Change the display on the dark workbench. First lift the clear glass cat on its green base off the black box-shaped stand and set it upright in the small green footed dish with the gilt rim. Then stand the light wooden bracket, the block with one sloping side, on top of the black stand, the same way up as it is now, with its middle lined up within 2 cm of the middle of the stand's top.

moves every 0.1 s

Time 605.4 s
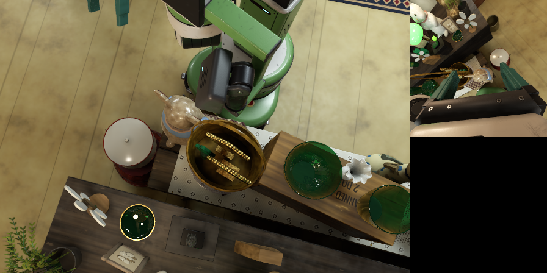C578 R443677366488579440421529554094e482691448

R500500500500500500472
R499500496
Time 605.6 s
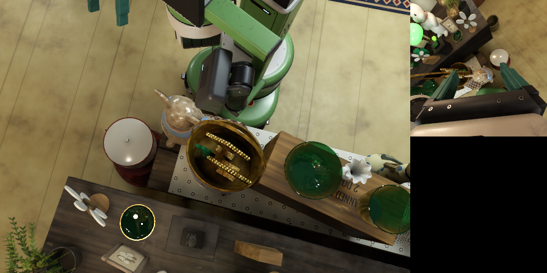C578 R443678366488579440421529554094e482691448

R498501491501499498500
R497503481501498496500
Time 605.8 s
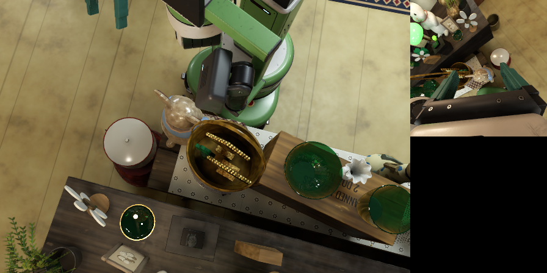C578 R442678363490580441421530553090e480690448

R496504470502496495500
R495506460502495495500
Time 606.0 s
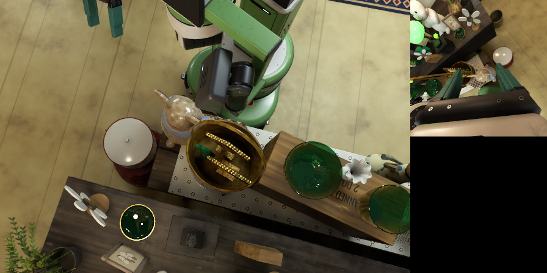C578 R441679356496581442420532551072e473687447

R494508452502494494500
R496510448501494494500
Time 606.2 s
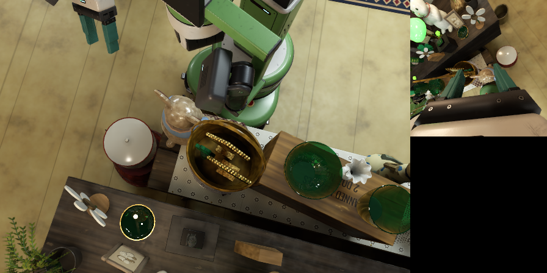C578 R440681345502582443420535548066e462682443

R498511446501494495500
R500512446500494497500
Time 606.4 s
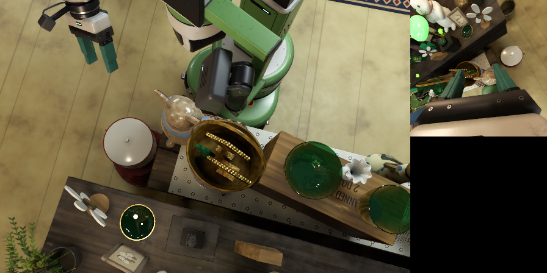C578 R440683336506583444419537546066e450678438

R502513447500494498500
R506514448499494499500
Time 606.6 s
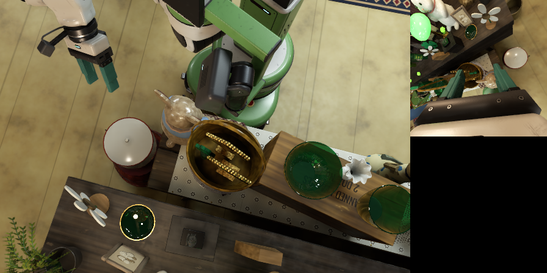C578 R440686324511583445418538542066e440675430

R509515447498494500500
R512517448497494502500
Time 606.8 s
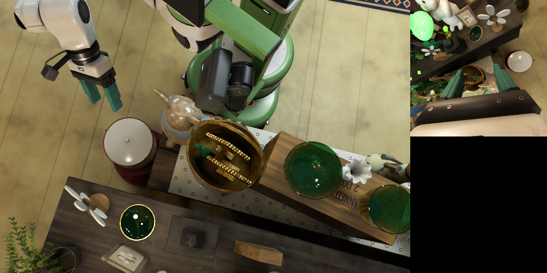C578 R443690310514582445415539536066e430674421

R514518450497494504500
R517518451497494505500
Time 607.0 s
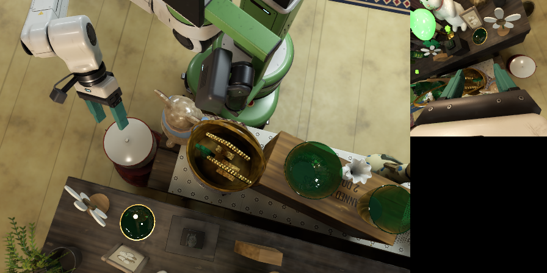C578 R446694299514582444413537532066e423673412

R521518452496495505500
R524519454496496506500
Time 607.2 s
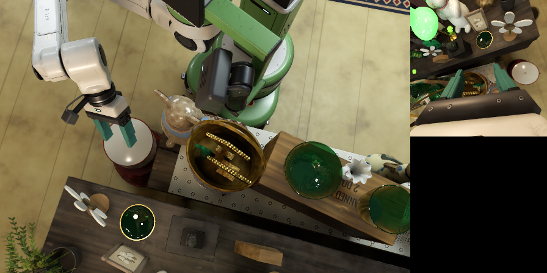C578 R450697291513581443411535528066e416671401

R526519456496496508500
R528519457496497509500
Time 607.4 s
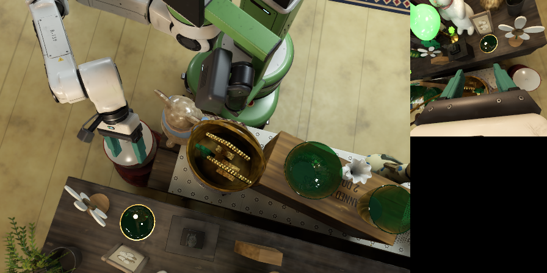C578 R457703280510580441407529524066e411669388

R529519458496497509500
R531519459496497509500
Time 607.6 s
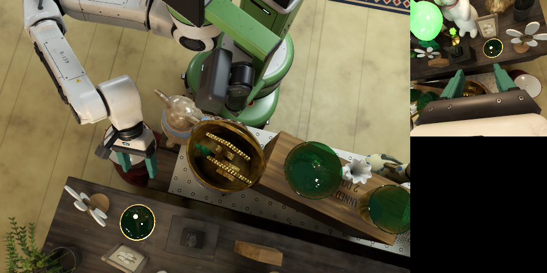C578 R464707271506579439405524521066e408666374

R533518460496498509500
R535517461496499509500
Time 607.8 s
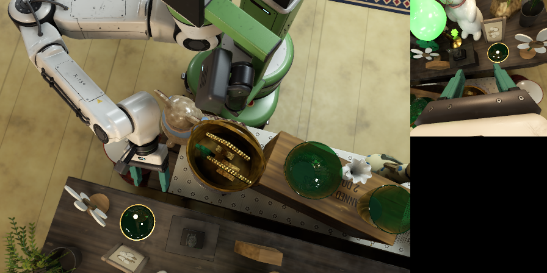C578 R471711262502577437403518519066e406665357

R535517462496499509500
R536516463496500509500
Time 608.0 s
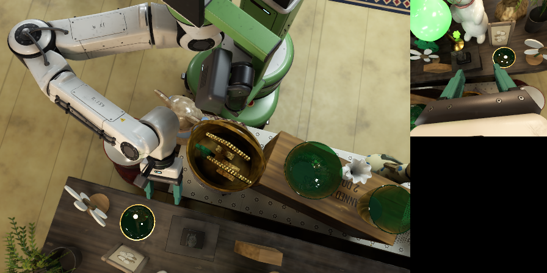C578 R479715254497575434402512518066e408665339

R536516464497500509500
R535514467497500508500
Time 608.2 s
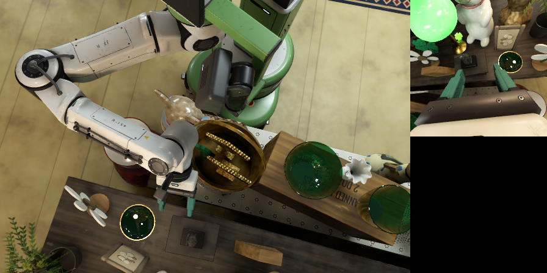C578 R487719246493574433402506518066e414666322

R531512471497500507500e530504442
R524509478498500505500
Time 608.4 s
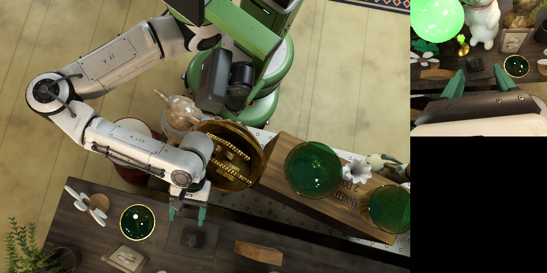C578 R493721240489572431402502517066e420667309

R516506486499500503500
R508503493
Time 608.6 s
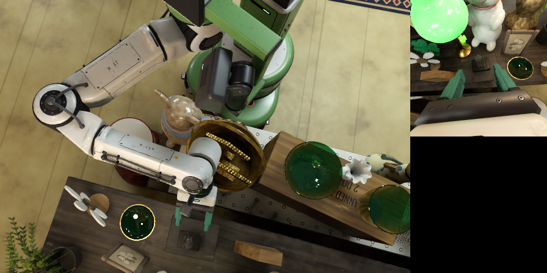C578 R496722238488571431402500518066e424668304

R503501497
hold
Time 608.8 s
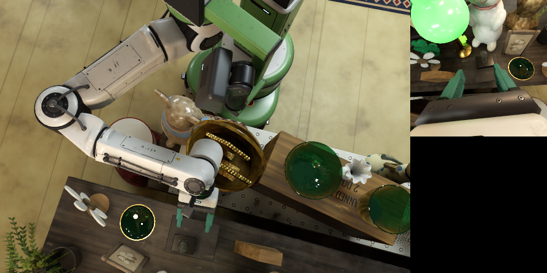C578 R497723237488571431402500518066e425669302

hold
hold
R495502499
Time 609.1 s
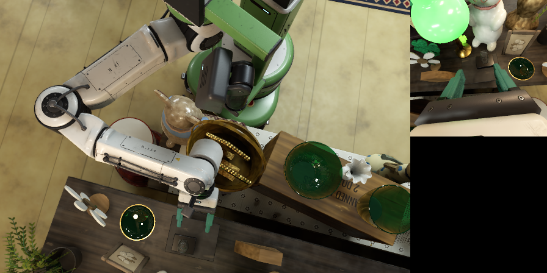C578 R497723237488571431402500517066e425669302

R491507495
R488516488499499500500
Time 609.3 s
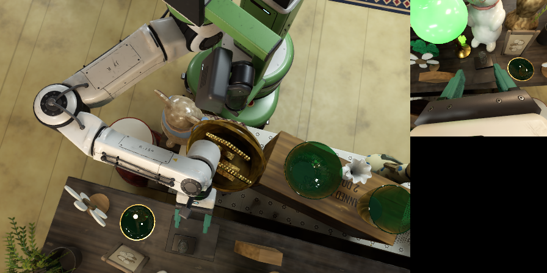C578 R495723237488571431402500518066e424669304

R487523481
R488526476
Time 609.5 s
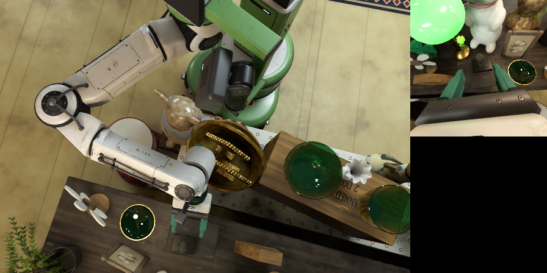C578 R493728234489571430401500517066e423673305

R492526475e504512495
R496523479e506511493
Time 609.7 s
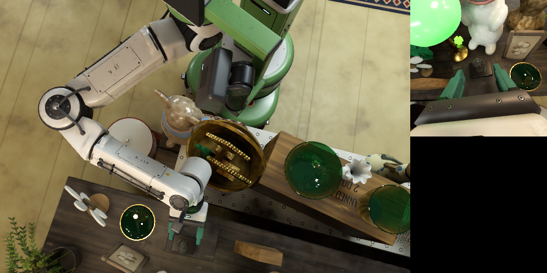C578 R490735227489571430401500517066e424676304

R497518483
R498513487
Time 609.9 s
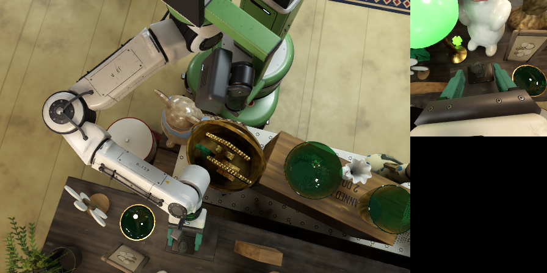C578 R489739223489571430401500517066e425678303

R498509491
hold
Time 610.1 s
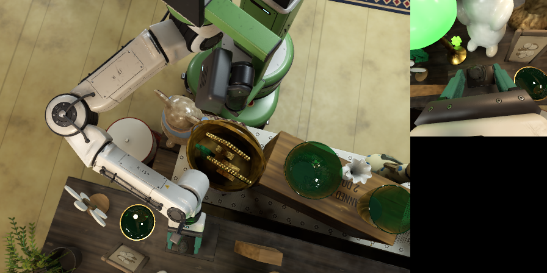C578 R489741221488571430401500517066e426680302

hold
R501500500500499501460
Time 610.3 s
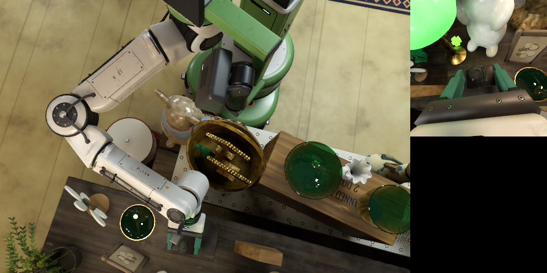C578 R489742221489571430401500517066e426680302

R500500500500500501460
R500499500500500500460
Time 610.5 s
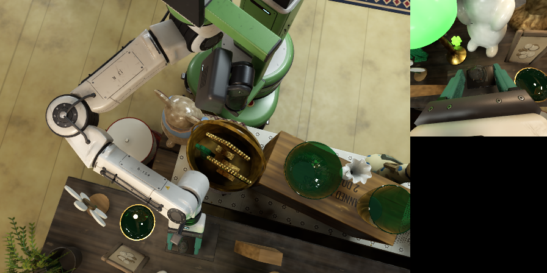C578 R489742220488571430401499516066e426680302

hold
R500500500500500500460
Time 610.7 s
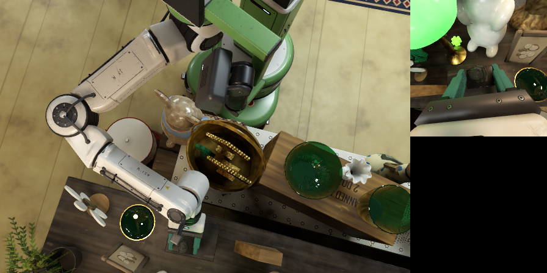C578 R489742220488571430401500516060e426680302

R500500500500500500460
R500500501500500500460
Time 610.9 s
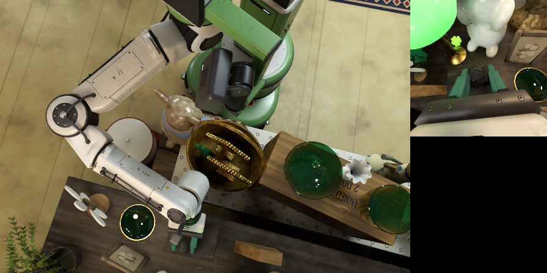C578 R489742220488571430401500516038e426680302

R500499501500500500462
hold
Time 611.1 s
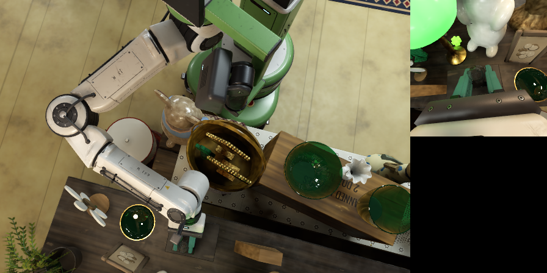C578 R489742221488571430401500516032e426680302

hold
hold
R500496500
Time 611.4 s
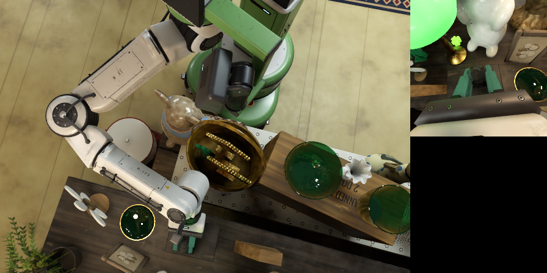C578 R489742221488571430401500516032e426680302

R500492500
R500487500
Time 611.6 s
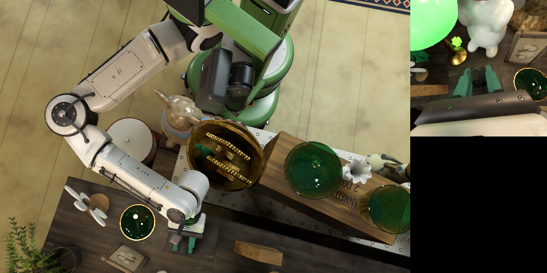C578 R489740221489571430401500516032e426679302

R500483500
R500485500
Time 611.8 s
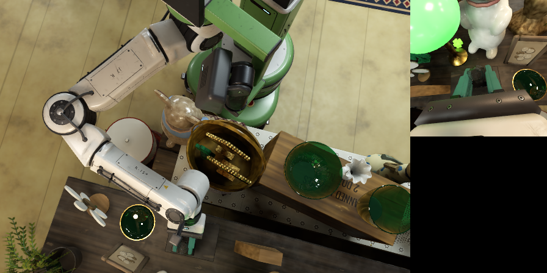C578 R489736221489571430401500516032e426677302

R500490500
R500495500
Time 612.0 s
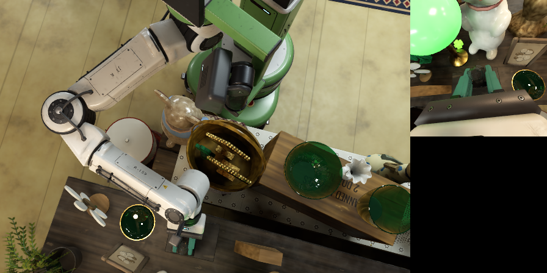C578 R489734220489571430401500516032e425676302

hold
hold
hold
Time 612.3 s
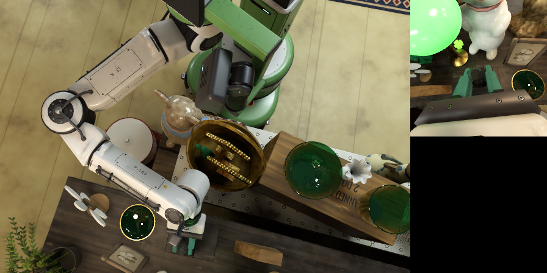C578 R489734220489571430401500516032e425675302

R495499503
R489500506
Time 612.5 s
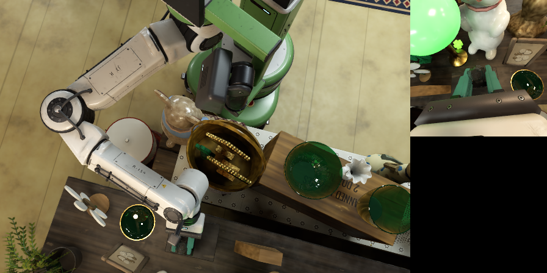C578 R487734221488571430401500516032e425675303

R480502510500499500500e485495520
R472504514500498500500e481494529
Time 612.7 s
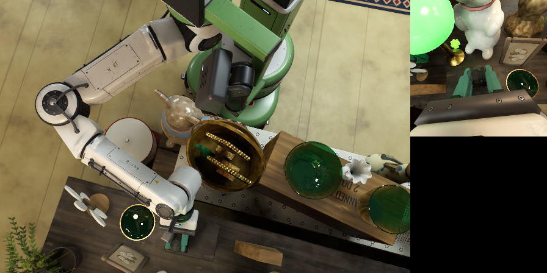C578 R482735224489571430401500515032e422675307

R462505517500497500500e477496540
R457508519500496500500e478497546
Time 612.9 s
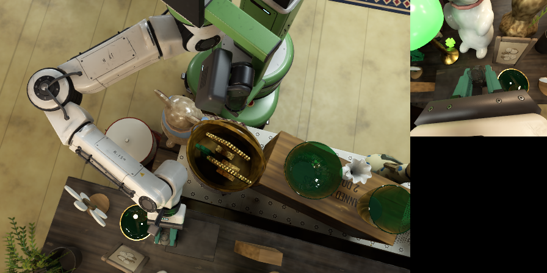C578 R474737227491571430401500513032e417674315

R455512519500496500500e479496548
R456515516500497500500e484495542
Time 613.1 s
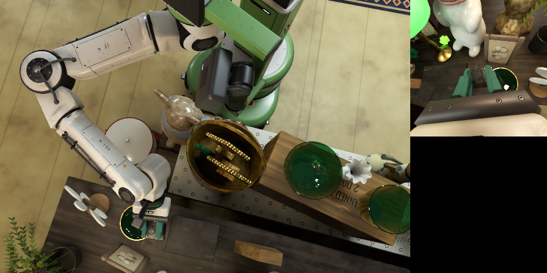C578 R464739231493571430400500510032e412673326

R458523513500497500500e489502536
R463529510500496500500e492506529
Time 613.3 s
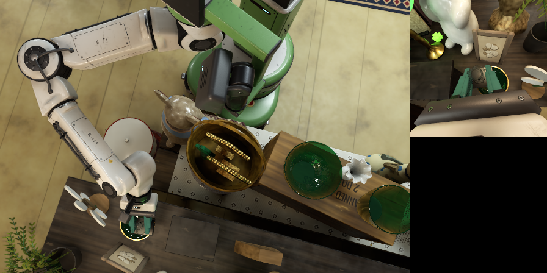C578 R455745233495571429400500507032e410673334

R474532506e496514518
R485533502500499500500e500519506
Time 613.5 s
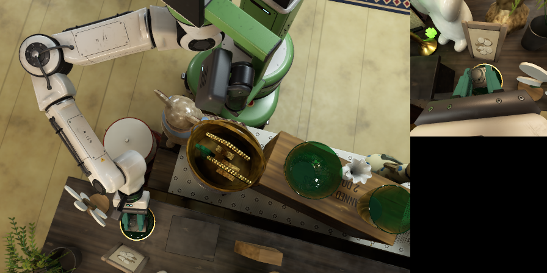C578 R450752234496571429400500506032e409676338

R494528500e501518501
R499522501
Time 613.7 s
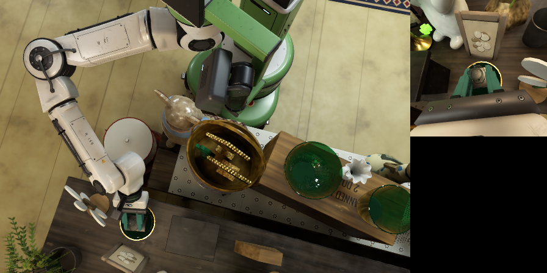C578 R449758234496571429400500506032e409680338

R501516501
R500511500
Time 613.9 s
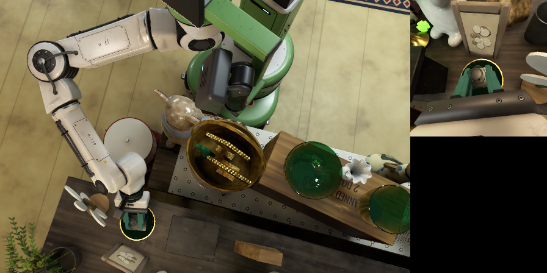C578 R449762235496571429400500506032e410683338

R500507500
R500505500
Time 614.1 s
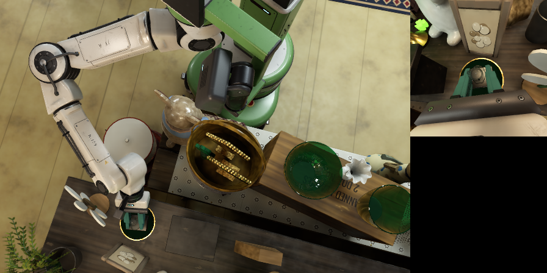C578 R449763234496571429400500506032e410685338

hold
hold
R500501501500500500516
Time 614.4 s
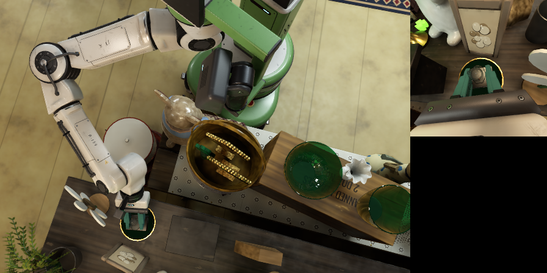C578 R449763234496570429400500506032e410685338

R500501501500500500522
hold
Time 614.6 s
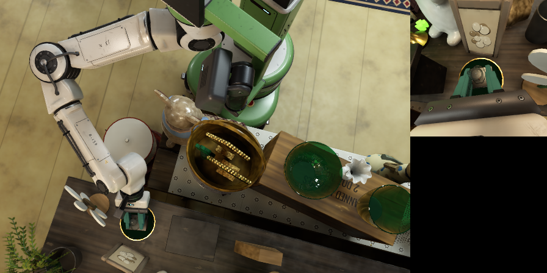C578 R449763235496570429400500505032e410686339

hold
hold
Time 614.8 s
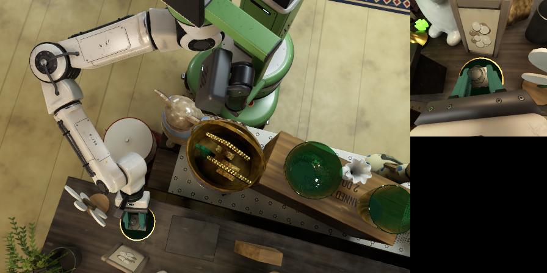C578 R449763235496570429400500505042e410686339

R501499500
hold
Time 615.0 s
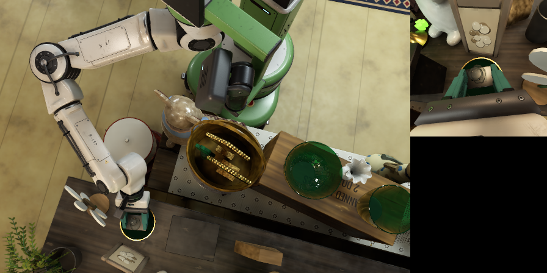C578 R449763235496570429400500506054e410686339

hold
R500495503
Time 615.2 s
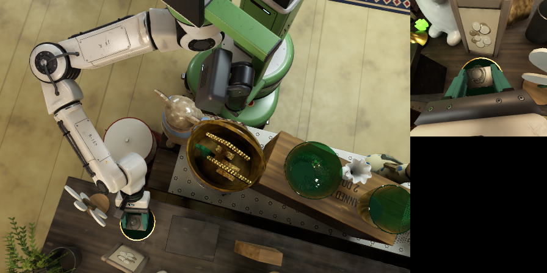C578 R449763235496570429400500506054e410686338

R501489508
R501478514e495480511
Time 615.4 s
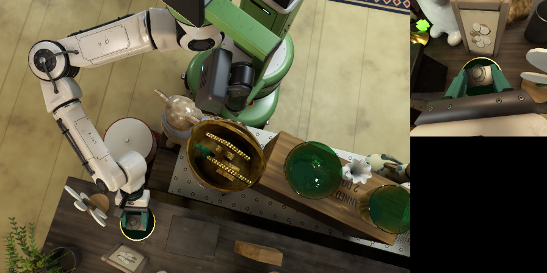C578 R449761236496570429400500505054e409684340

R501469518500499500525e494471515
R506463520502497500500e494464515
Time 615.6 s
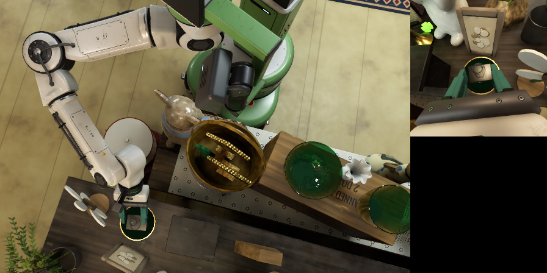C578 R450754240496570429400500505054e408678343

R514461520503494500500
R526464513504489499500e502453495
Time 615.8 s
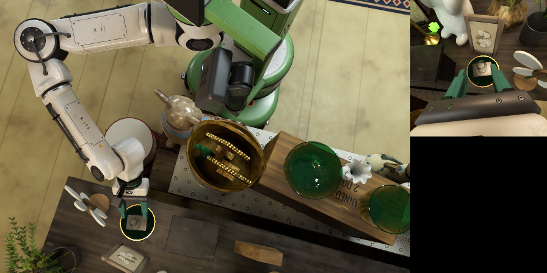C578 R452746244499572430400500501054e407670346

R537471505505486499500e507453480
R546479496504483499500e512461467
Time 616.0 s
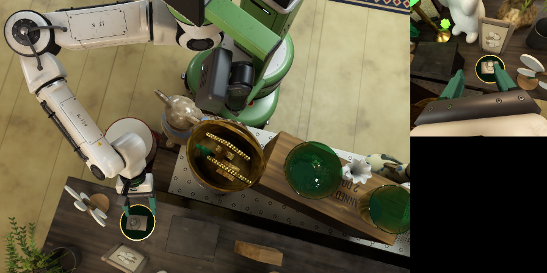C578 R460739246506574433400500491071e408659342

R551486490504482499500
R551492485504482499500
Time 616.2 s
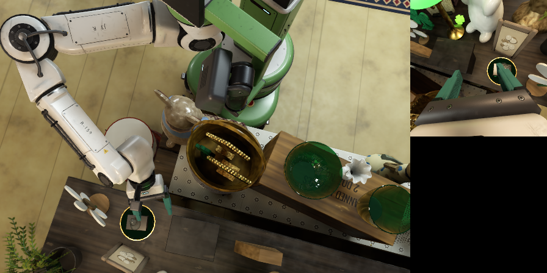C578 R471736244516576437403501477079e411652334

R552497482503482499500
R552500481502481499500e521493454
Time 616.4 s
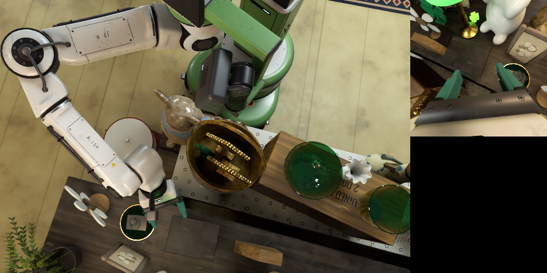C578 R482735240524578442407503465079e415650324

R552503481501481499500e523496455
R551504479500482499500e522505458
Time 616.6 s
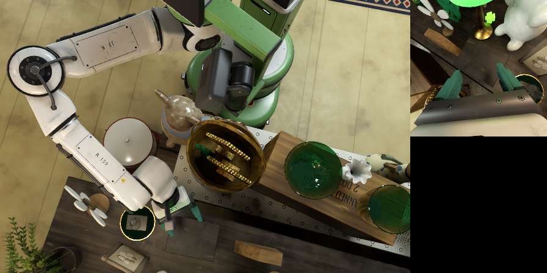C578 R494736236533578447413503452079e420649314

R551506479500482499500e521516461
R551508480500482499500e518529465
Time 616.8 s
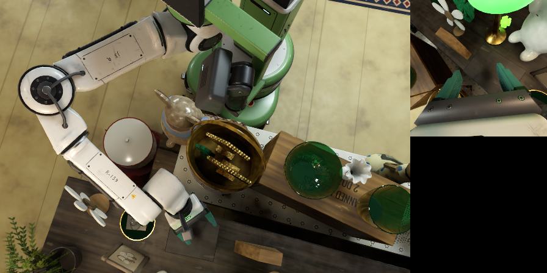C578 R505737231540578452420504440079e425652306

R551509480499482499500
R550510480498481499500
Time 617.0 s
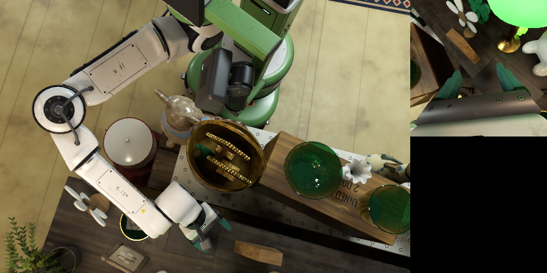C578 R516739227547578458429504430079e429660298

R550512480497481499500
R549514481496482499500
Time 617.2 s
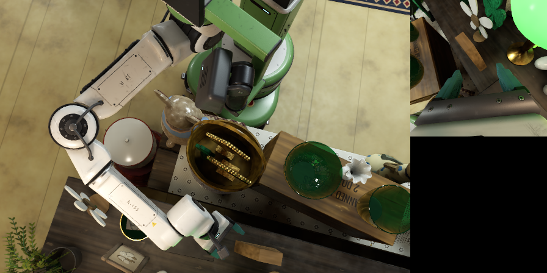C578 R527742223553577463440504420079e434670292

R546515483496483498500
R539513486497486498500
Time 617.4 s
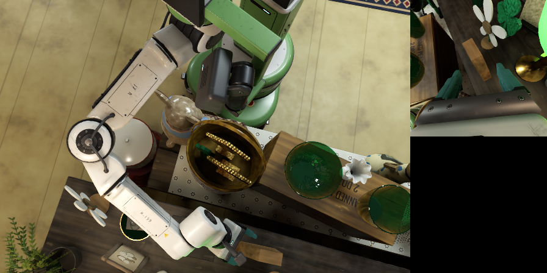C578 R537746219558575469451502413079e441679287

R532511489497489498500
R522508493497492499500
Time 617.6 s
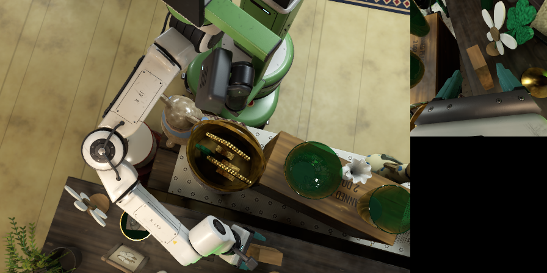C578 R545748217562574473458501409079e446686284

R513505496498495499500
R505502497
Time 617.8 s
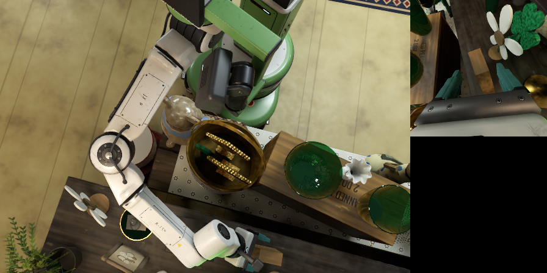C578 R547749216564573474462500407079e449689283

R502500499
hold
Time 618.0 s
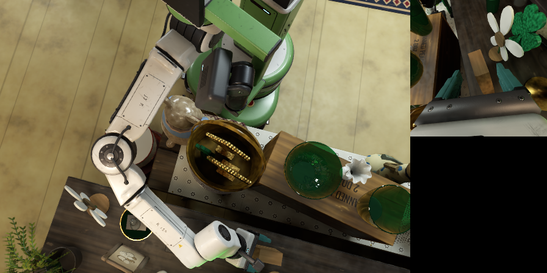C578 R548750215564573474463500407079e449689283

hold
R502503499499499499500
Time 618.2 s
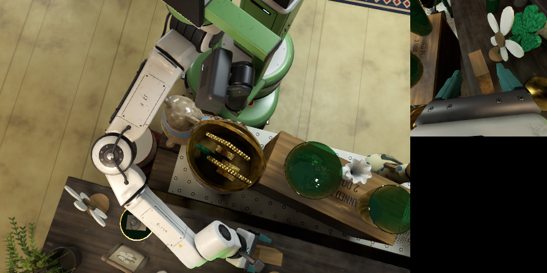C578 R548750215564572474463500407079e449689283

R506507497
R512514494499499498500
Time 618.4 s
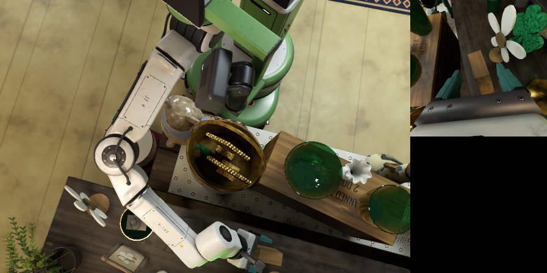C578 R550752214565572474464500407079e450691283

R515519493
R513521495
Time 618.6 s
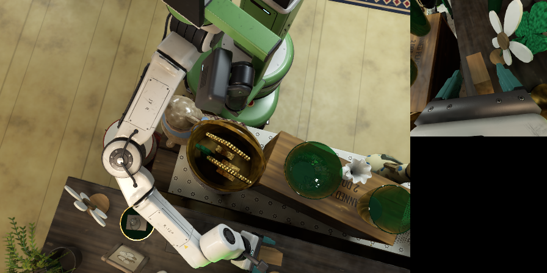C578 R553756213566571475464500407079e454696282

R510518496
R506514498
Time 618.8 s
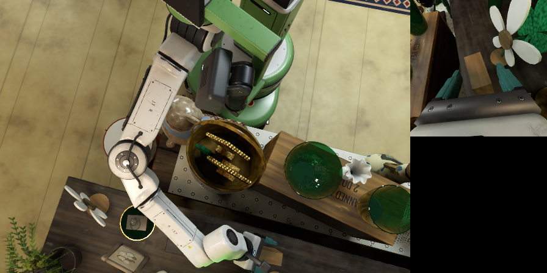C578 R555760212566571475464500407079e457698281

R504510499
hold
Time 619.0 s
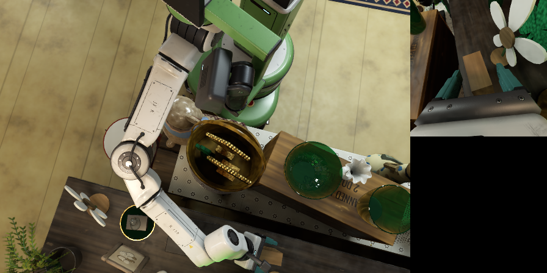C578 R556762212566571474464500407079e458700281

R501501500
R500500500500500500460
R500500500500500500460
R500499500500500500460
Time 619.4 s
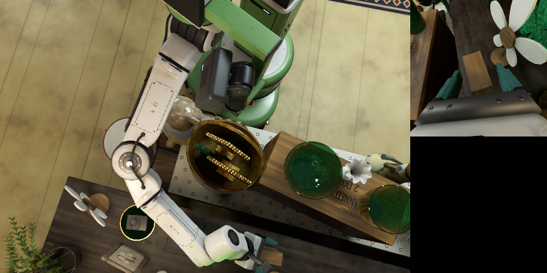C578 R556762212566571474464500407079e458700281

hold
R500500500500500500460
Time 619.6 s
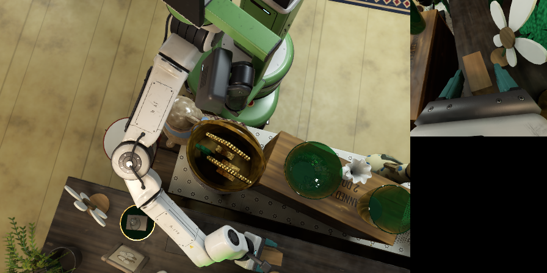C578 R556762212566571474464500407065e458700281

R500500501500500500460
R500500501500500500460
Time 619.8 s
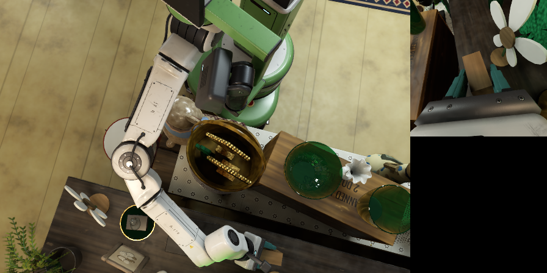C578 R556762212566571474464500407048e458700281

R500500500500500500460
R500500500500500500460
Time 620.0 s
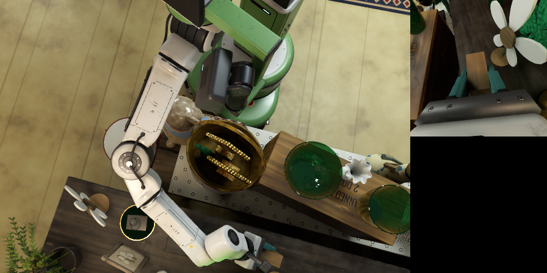C578 R556762212566571475464500407042e458700281

R500500500500500500490
R500499500500500500490
R500496500500500500490
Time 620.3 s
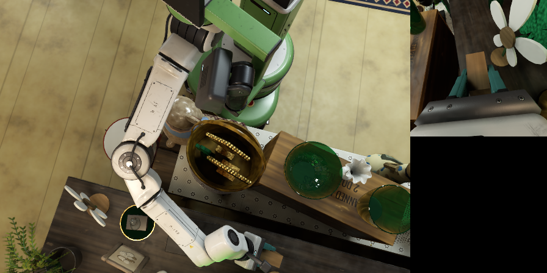C578 R556762212566571475464500407042e458700281

R500491500
R500483500
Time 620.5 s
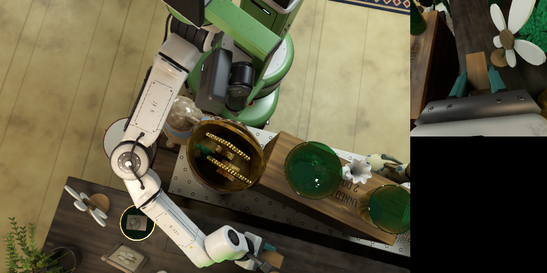C578 R556760212566571475464500407042e458699281

R500477501
R499474502
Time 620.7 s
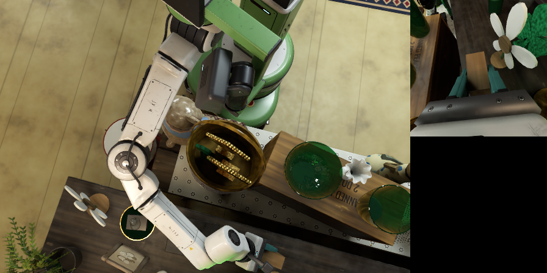C578 R556755212566571475464500407042e457696280

R499476503
R499482502
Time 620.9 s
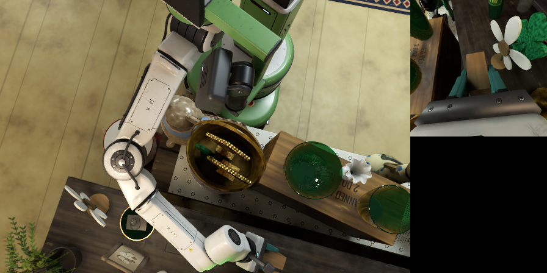C578 R556750213566571475464500407042e455692280

R499488501
R499493501
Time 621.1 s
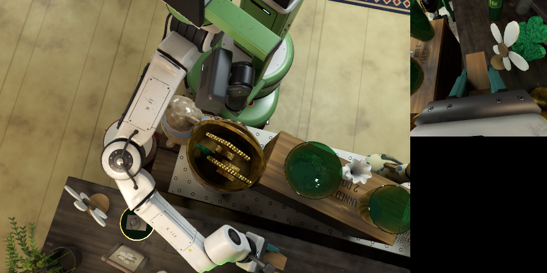C578 R555748213566571475464500407042e455691280

hold
hold
hold
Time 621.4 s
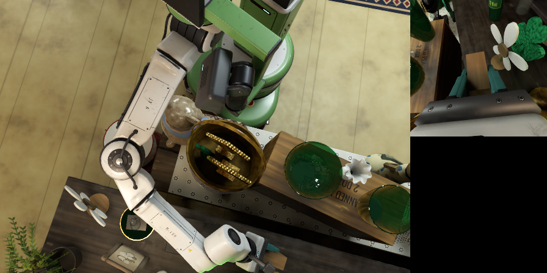C578 R555748213566571475464500407042e454690280

R500493501
R500486502
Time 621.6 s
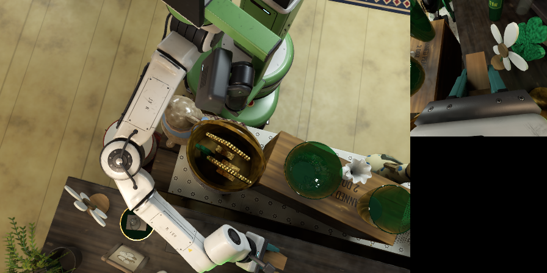C578 R555747213566571475464500407042e454690280

R497475505
R491466509
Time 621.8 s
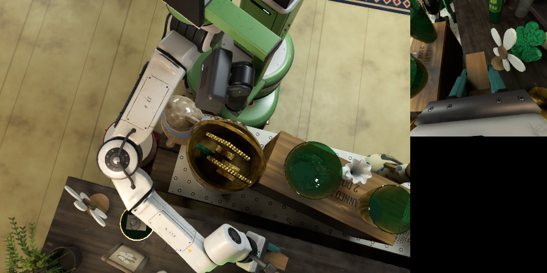C578 R555742214566571474464500407042e453686280

R481460512500499500500
R471461514
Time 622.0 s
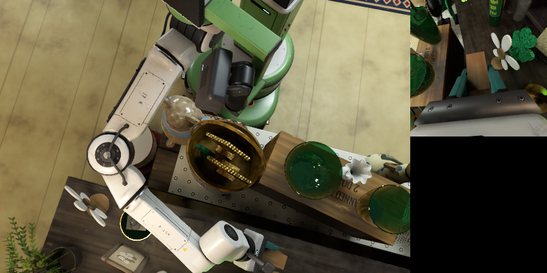C578 R551734217566571475464500407042e448681282

R462467514500498500500
R456475513500497500500
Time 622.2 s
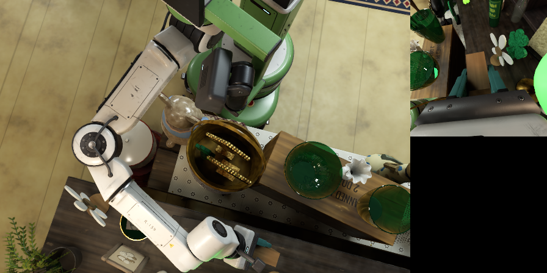C578 R543727220566571475465500406042e441677287

R451483510500497499500
R449489508500497499500
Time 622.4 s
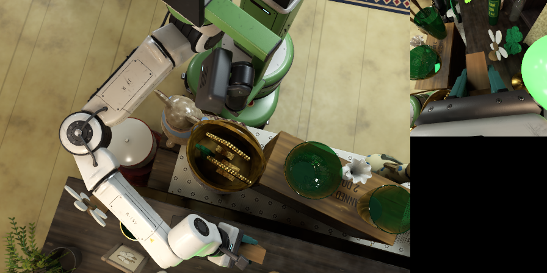C578 R533723222567571477467500405042e434677293

R448495507500497500500
R448499506500497500500
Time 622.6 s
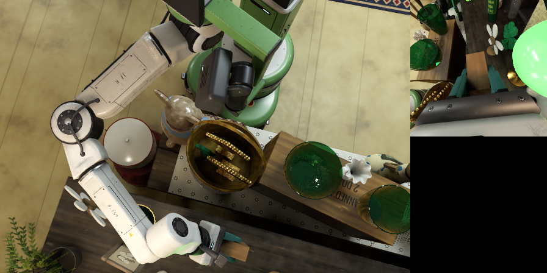C578 R521721223567571478469500405042e428679299

R453503504
R462507502500498500500
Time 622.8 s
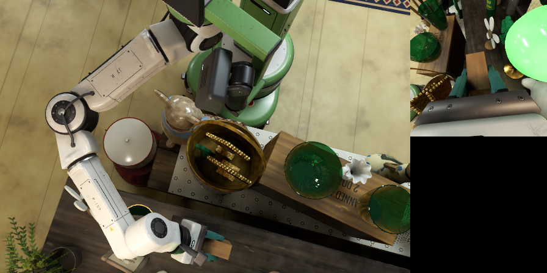C578 R511722224568570479471500404042e424682305

R477510501
R489512500
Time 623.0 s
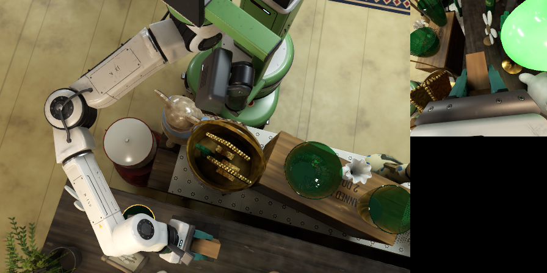C578 R506724224568570480472500404042e423684307

R496512500
R499511500
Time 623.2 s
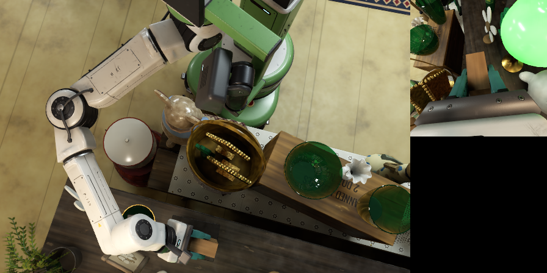C578 R504727224568570480472500404042e423686308

R500508501
R500505501
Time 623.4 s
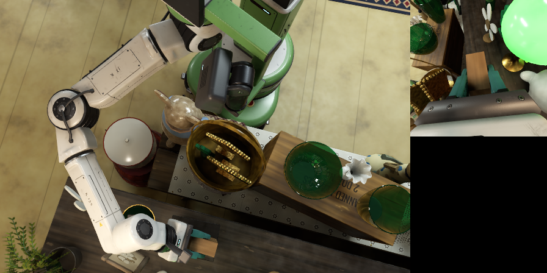C578 R504729224568570480472500404042e423687308

R500502500
hold
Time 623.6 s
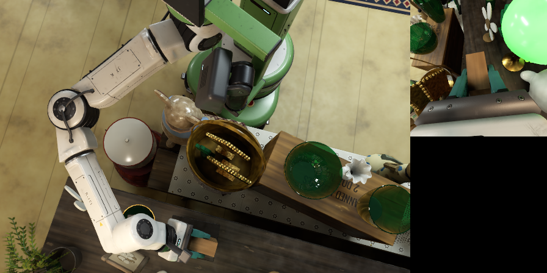C578 R504730224568571480472500404042e423687308

hold
R500501500500500500520
R500501500500500500526
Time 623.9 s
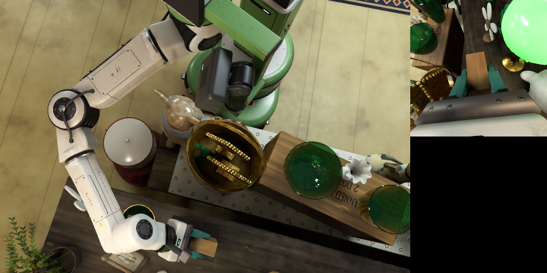C578 R504730224568570480472500404042e423687308

hold
hold
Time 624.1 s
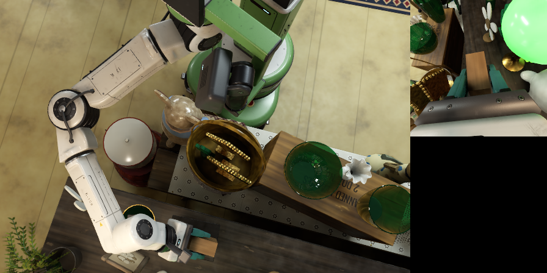C578 R504730224568570480472500404052e423687308

hold
hold
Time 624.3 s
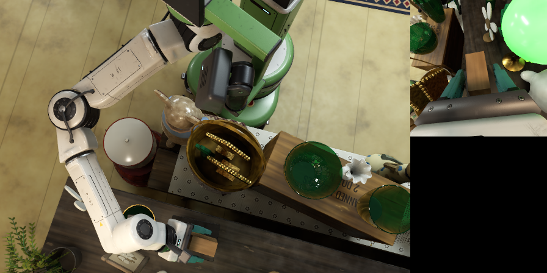C578 R504730224568570480472500404068e423687308

hold
R500498501
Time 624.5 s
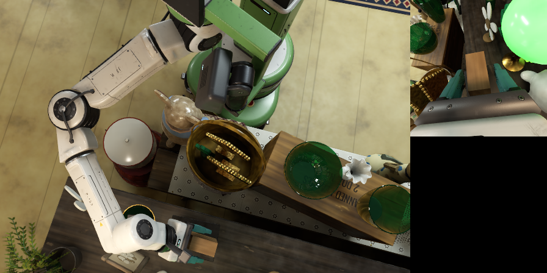C578 R504730224568570480472500404068e423687308

R497494501
R493487502
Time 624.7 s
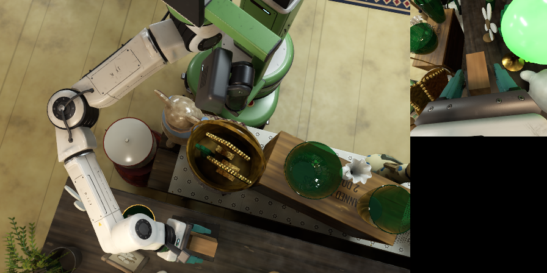C578 R503728224568570480472500404068e423687308

R488477504
R485469505e491480509
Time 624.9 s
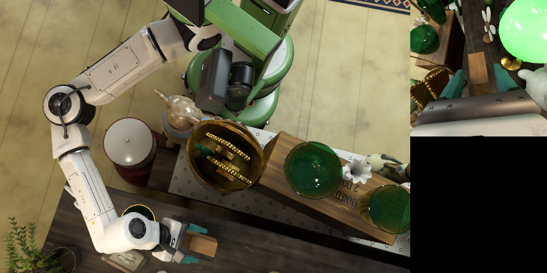C578 R500723225568570480472500404068e422684310

R484464505
R484464505
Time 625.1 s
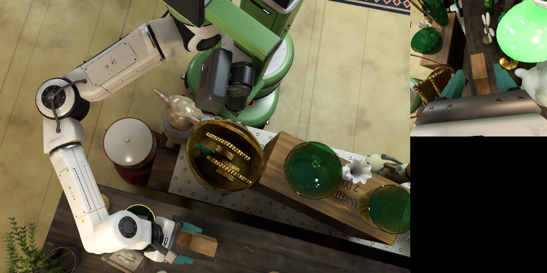C578 R498717226568570480472500404068e420679311

R489473504
R493483502
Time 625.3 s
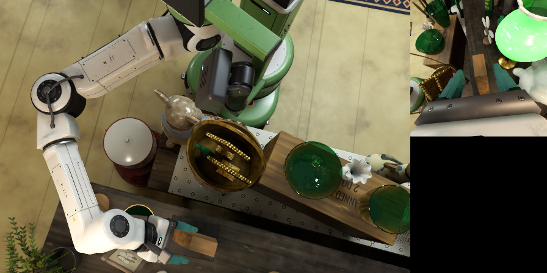C578 R495710227568570480472500404068e419676313

R497492501
hold
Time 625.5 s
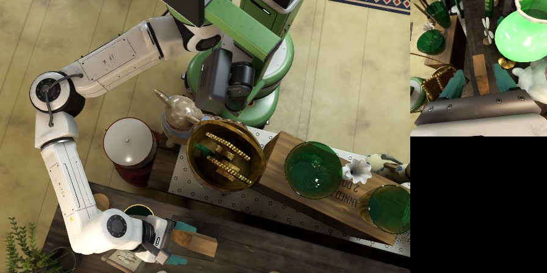C578 R494708227568570480472500404068e418675313

R501499500
hold
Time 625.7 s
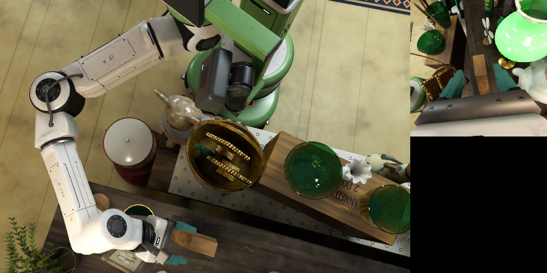C578 R494708227568570480472500404068e418675313

hold
R500500500
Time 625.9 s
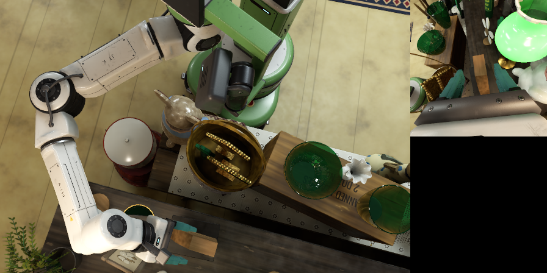C578 R494708227568570480472500404068e418675313

hold
hold
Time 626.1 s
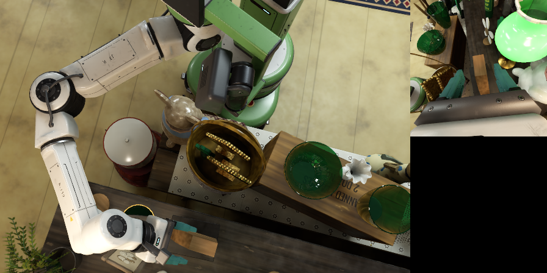C578 R494708227568570480472500404068e418675313

hold
hold
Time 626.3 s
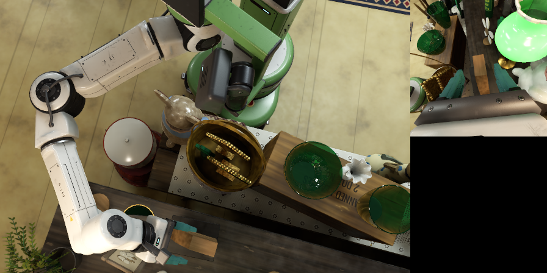C578 R494708227568570480472500404068e418675313

done
